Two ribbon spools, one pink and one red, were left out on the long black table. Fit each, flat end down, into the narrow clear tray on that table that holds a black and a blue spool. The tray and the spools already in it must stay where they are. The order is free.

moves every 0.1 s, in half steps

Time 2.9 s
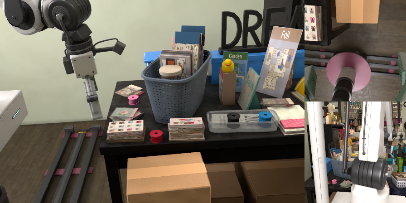C526 R455591437506599509522508403126e361453459

hold
B500503500
B500512500
B500524500
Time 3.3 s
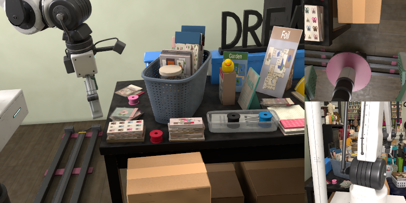C526 R455591440506599510522508403126e361453461

B501536500
B501546500
B500554500
B500560501
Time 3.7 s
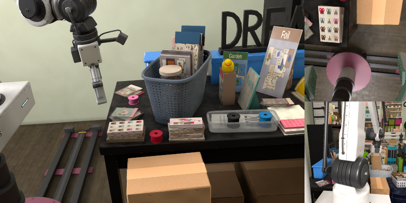C526 R455591461506599509522508403126e361453480

B501564501
B501565500
B501564500
B501560500
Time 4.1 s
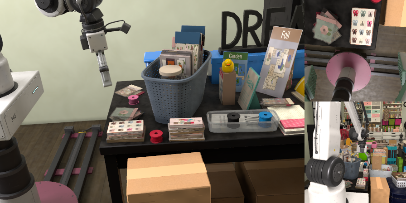C526 R455591489506599509522508403126e361453508

B500554500
B500547500
B501537500
B501526500
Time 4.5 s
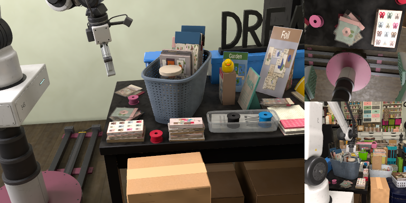C526 R456591509506599509522507403126e361453529

B500514500
hold
hold
hold
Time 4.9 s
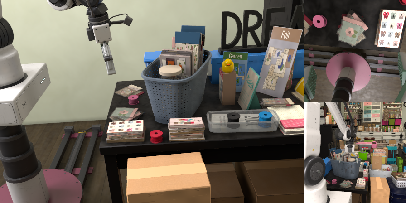C526 R455591510506599509522508403126e361453532

hold
hold
hold
R501510520500498500460
R500520540498494500460
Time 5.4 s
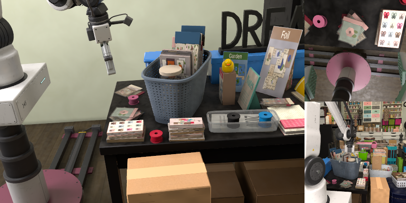C526 R455591511506599509522508403126e362453532

R501534568496484500460
R502542586494472500460
R504550596494462500460
R506556598494456502464
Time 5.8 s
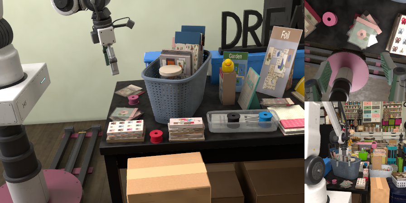C526 R456598524505600507536505407079e366454534

R510560592494454502500
R516566587494452502500
R521574579492452502500
R529582569492454502500
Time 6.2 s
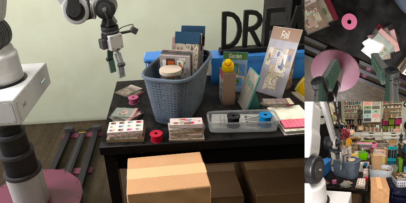C526 R458609540502600503560501420057e380458538

R538588556494458502500
R542590542496464504500
R537580528498476502500
R531564517500488502500
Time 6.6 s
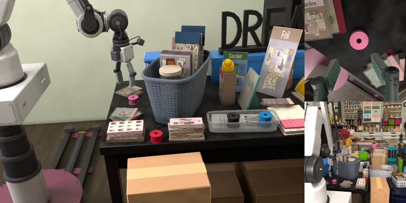C526 R464624548500600500576500435057e400467543

R518538507
hold
R502504502
hold
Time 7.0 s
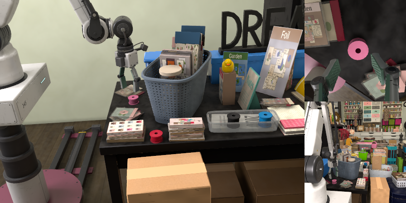C526 R467629549500600500577500437057e406470543

hold
R510514502
R518528503
R520544505
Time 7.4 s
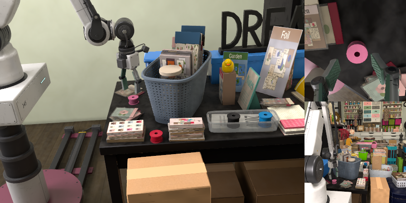C526 R468631549500600500577500437057e408472544

R514548503
R506544502
R502534502
hold
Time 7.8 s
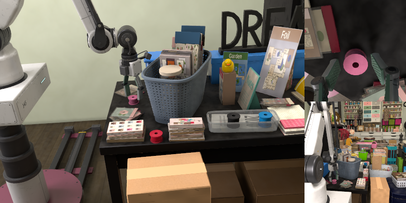C526 R470639550500600500577500437057e416478545

R500508500
hold
R500500500500500500483
R500500500
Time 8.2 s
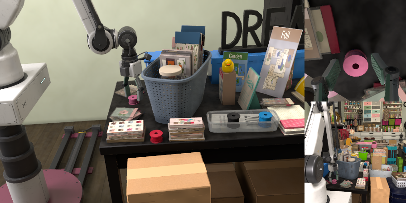C526 R470640550500600500577500437054e417478545

hold
hold
hold
hold
R500500500500500500495
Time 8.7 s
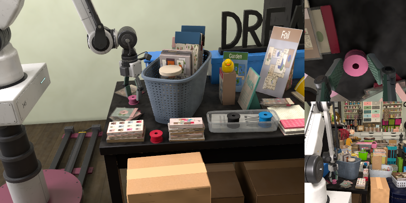C526 R470640550500600500577500437044e416478545

hold
hold
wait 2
R500486500
R500468500
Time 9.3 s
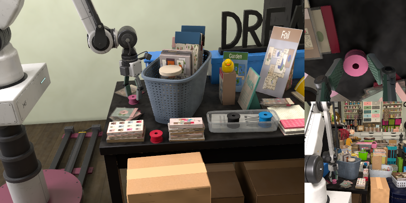C526 R470639550500600500577500437044e416478545

R498438498
R496414492
R487396473500504500500
R480390451500508500500
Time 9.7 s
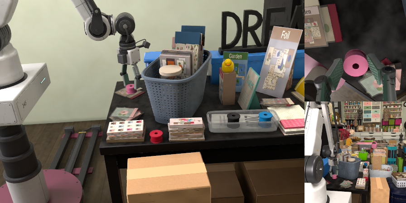C526 R469624547500600500577500436044e404469543

R475396427500512498500
R472404409500516498500
R478418393498522500500
R487430382498528500500
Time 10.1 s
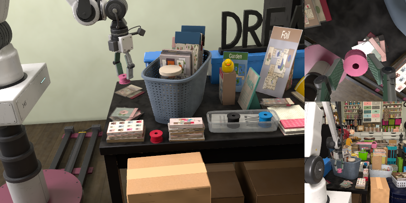C526 R465608532500600500570500428044e386459536

R501444376498530500500
R513454371498530500500
R527464371498530500500
R541474370498530500500
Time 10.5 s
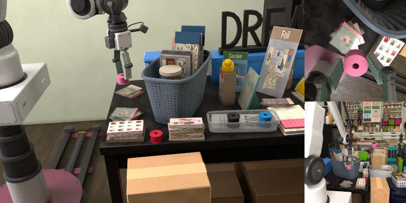C526 R467600510500600500556501417044e379457530

R555482374498530500500
R567488377498530500500
R579492387498530500500
R590494394498530498500
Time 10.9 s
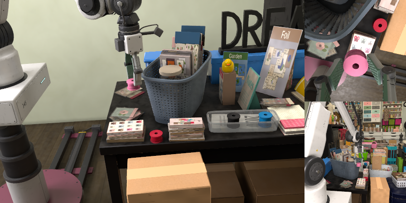C526 R479597490499600500540501408044e387461523

R600496406498530498500
R609498417500530498500
R617500433500530498500
R626504447500530498500
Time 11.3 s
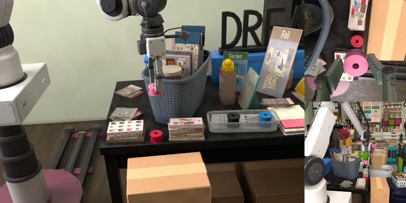C526 R498597476500600501523501403044e399469516

R631508463498530498500
R633516474498530500500
R632530493498528500500
R630542509500526498500
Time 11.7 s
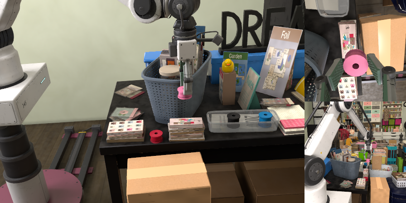C526 R521600472499600500505500400044e414481511

R621558527500524498500
R610570539500520498500
R596580552500514498500
R580582555
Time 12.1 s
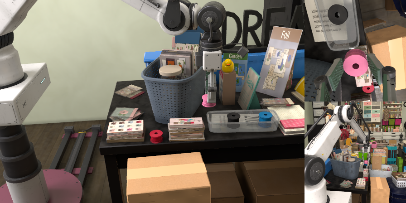C526 R539612479499600500494500400044e429496511

R560570548500504498500
R539554534
R521532521
hold
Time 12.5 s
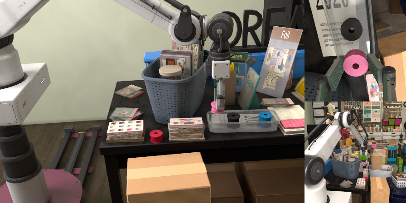C526 R546621485500600500493500400044e436505513

hold
hold
hold
R504516498
R508534496
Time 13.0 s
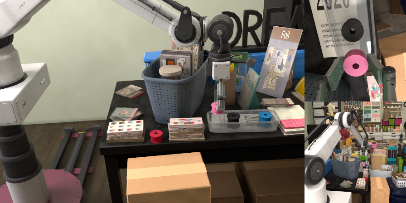C526 R546622485500600500493500400044e437506514

R508552496
R504558498
R500550498
R500540500
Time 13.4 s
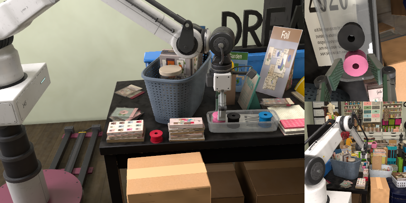C526 R547632484500600500493500400044e440511513

R500528500
R500522500500500500510
R500514500500500500504
hold
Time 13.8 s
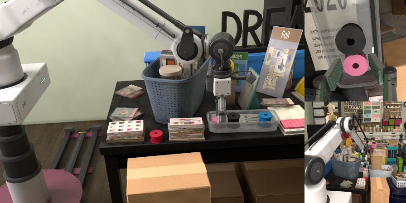C526 R547635484500600500493500400048e441514512

hold
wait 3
R500486500
R500468500
R496444496
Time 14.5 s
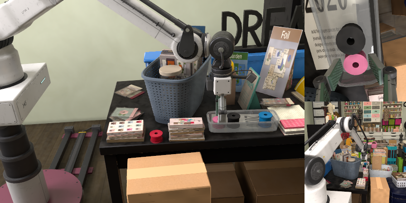C526 R547633484500600500493500400048e440513512

R490426490500498498509
R471416473500498492500
R448416454499498486500
R423432437499496480500
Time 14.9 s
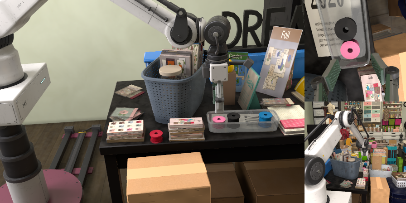C526 R543620480504600500494500400057e434502512

R407450430499494476500
R395470434499494474500
R388486447501494474500
R381502469499496474500
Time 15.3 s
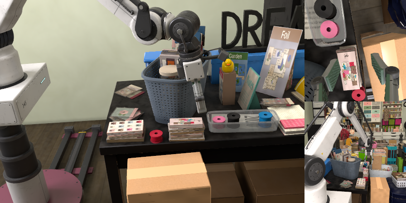C526 R526613469519598500497501400057e418485508

R378514491499496474500
R379528515499494474500
R383540531499494474500
R398554538499496480500
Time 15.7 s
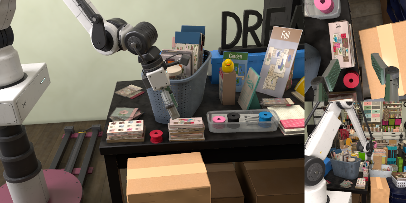C526 R505617470535594501501500400057e407476507

R411564538499498486500
R439564531500498492500
R463554520
R482534509
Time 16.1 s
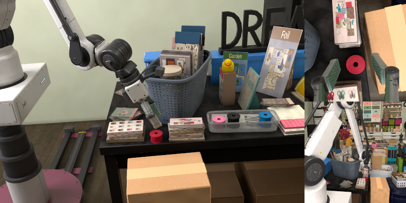C526 R493628475542591500502500400057e407477505

hold
hold
hold
hold
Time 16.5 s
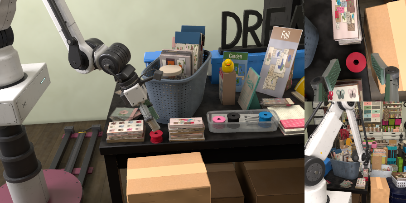C526 R492630475541591501502500400057e408478505

hold
R502516502
R502530502
R502542502
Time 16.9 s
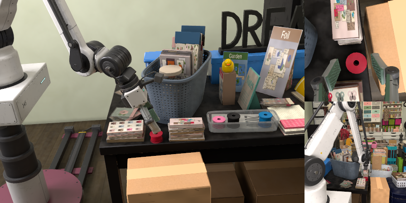C526 R492633475541591501502500400057e410480504

R500542500
R500536500
R500528500
hold
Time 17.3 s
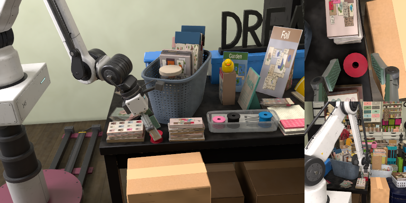C526 R492639476541591501502500400057e414484502

R500508500
R500502500
R500502500500500500483
hold
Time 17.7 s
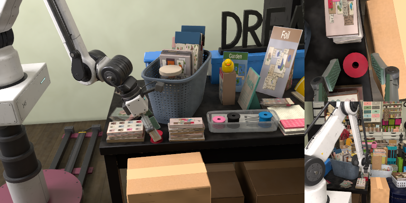C526 R492639476541591501502500400054e415485501

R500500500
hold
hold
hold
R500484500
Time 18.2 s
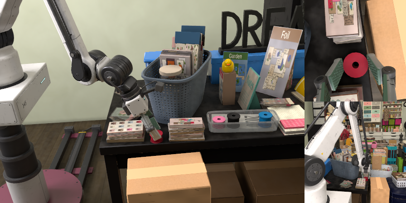C526 R492639476541591501502500400043e415485501

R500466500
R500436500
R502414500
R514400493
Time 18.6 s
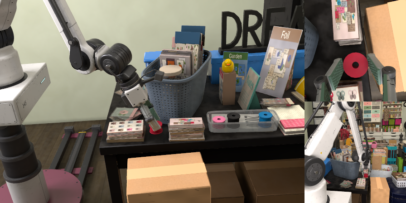C526 R493628475541591501502500400044e409479505

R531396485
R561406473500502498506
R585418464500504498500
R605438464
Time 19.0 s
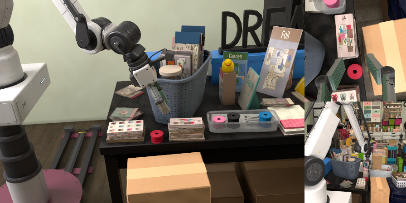C526 R503612471541591501501500400040e401472509

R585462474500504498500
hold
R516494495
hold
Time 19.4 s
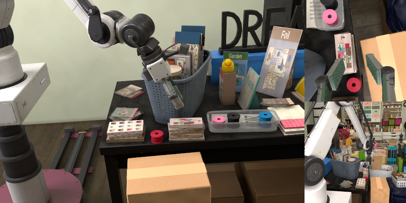C526 R511609469541591500500500400040e404473509

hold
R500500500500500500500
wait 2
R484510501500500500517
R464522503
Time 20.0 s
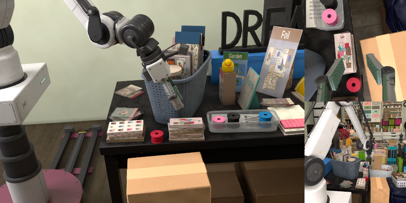C526 R510610469541591500500500400045e404473509

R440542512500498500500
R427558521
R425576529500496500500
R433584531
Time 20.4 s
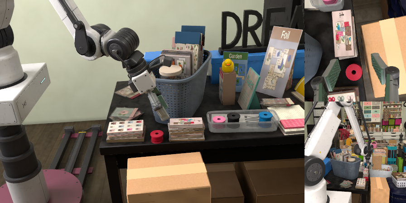C526 R500618472542591500501500400057e404474507

R451576526
R469560517
R482536509
hold
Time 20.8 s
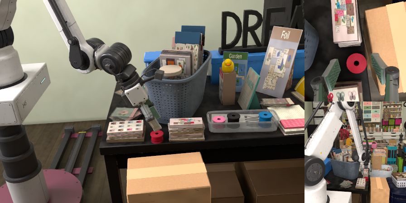C526 R493630475542591501501500400057e409478505

R498504502
hold
hold
R500500500
R500502500
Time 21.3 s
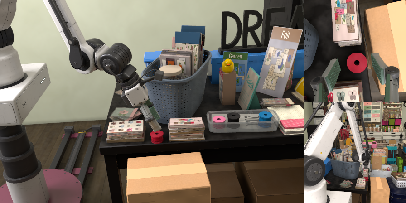C526 R493630475542591501502500400057e409478505

R500514500
R500528500
R500540500
R500542500
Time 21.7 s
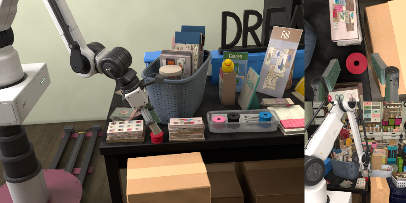C526 R493633475542591501502500400057e411481503

R500538500
R500528500
R500516500
hold
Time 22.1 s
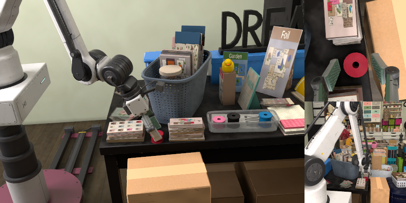C526 R493639475542591501502500400057e415485501

R500502500
R500502500500500502482
hold
R500500500
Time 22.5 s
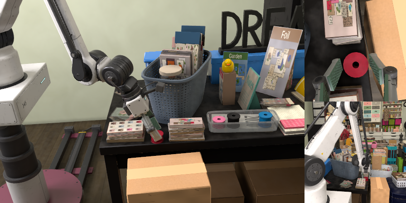C526 R493640475541591501502500400044e415485501

hold
hold
R500500500500500498495
hold
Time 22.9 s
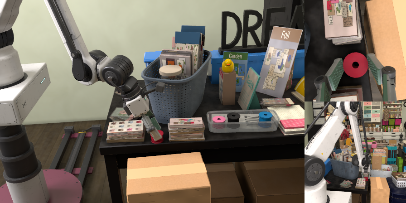C526 R493640475541591501502500400043e415485501

hold
hold
R500484500
R500466500
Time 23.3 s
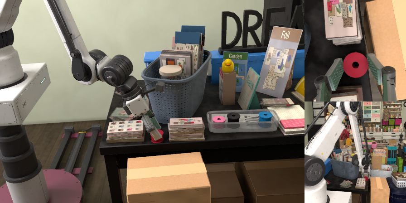C526 R493638475542591501502500400043e415485501

R500438500
R502416498
R514402493
R529398485
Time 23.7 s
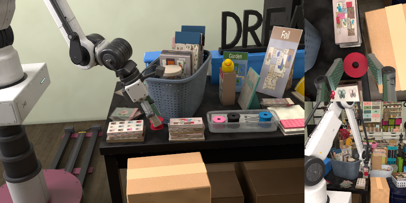C526 R494624475541591501502500400043e407476506

R557408476
R583420467500502500500
R605436466498504500500
R619452469498506498500
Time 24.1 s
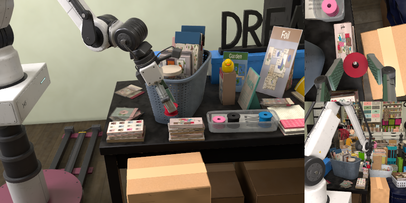C526 R508611469540592500500500400043e403473509

R627468483
R632484497500504498500
R631498513500504498500
R629510525500506498500
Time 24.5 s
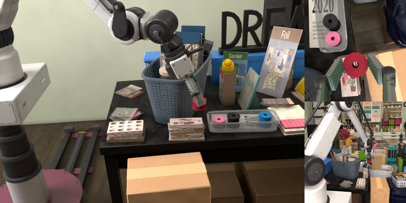C526 R530608469541591499498500400043e411479509

R628518535
R628524539500506498500
R626530541
R622534541500504498500
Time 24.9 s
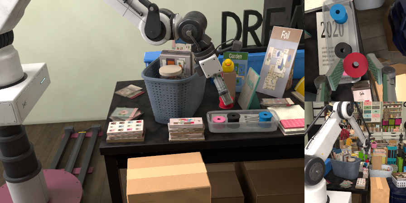C526 R552612476541591498495500400043e424490510

R614542539
R604548536500502498500
R577548527
R553544518
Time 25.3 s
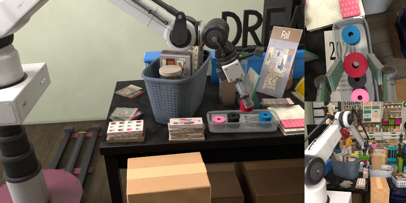C526 R569620482541591497494500400043e436504512

R526528509
R510514504
hold
hold
hold
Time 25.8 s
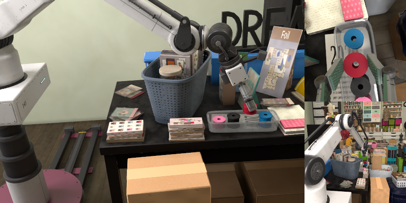C526 R571622483542591497494500400043e438509513

R500516500500502500500
R500532500
R500548500
R500552498
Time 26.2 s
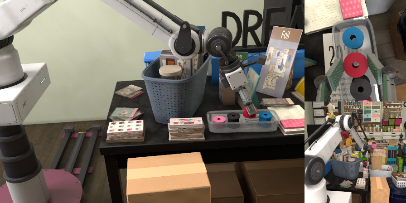C526 R571627483542591497493500400043e439511513

R500544498
R500532500
R498522500
R500518500500500502510
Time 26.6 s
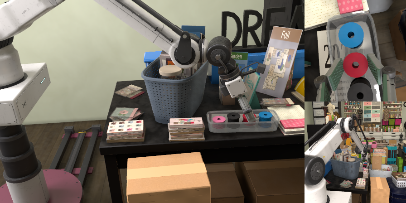C526 R571633483542591497493500400043e441515512

R500514500500500502504
hold
hold
R500500500
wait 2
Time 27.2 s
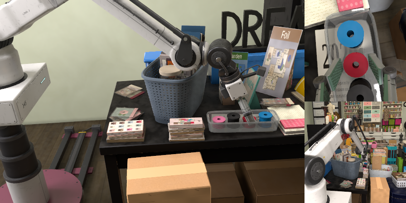C526 R571635483541591497493500400047e442516512

R500484500
R500466500
R498436500
R494414502500500500533
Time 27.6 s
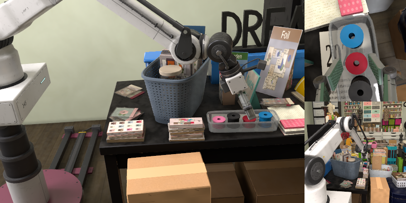C526 R571630483541591497493500400047e440513512

R480396505
R466392509
R460408510
R466432509
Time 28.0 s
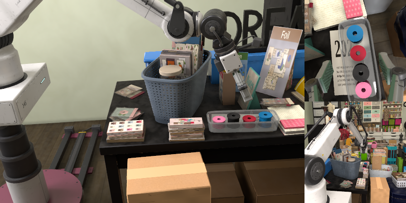C526 R566611484541591497493500400080e433500514

R480462505
R490482502
hold
R500500500
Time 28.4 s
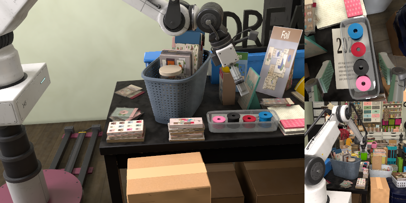C526 R564607484541591497493500400080e430495515

hold
hold
hold
hold
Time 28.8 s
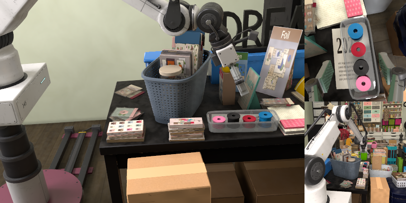C526 R564607484541591497493500400080e430496515

hold
hold
hold
hold
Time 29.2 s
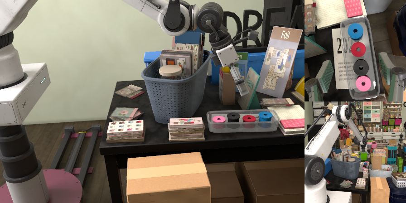C526 R564607484541591497493500400080e430496515

done
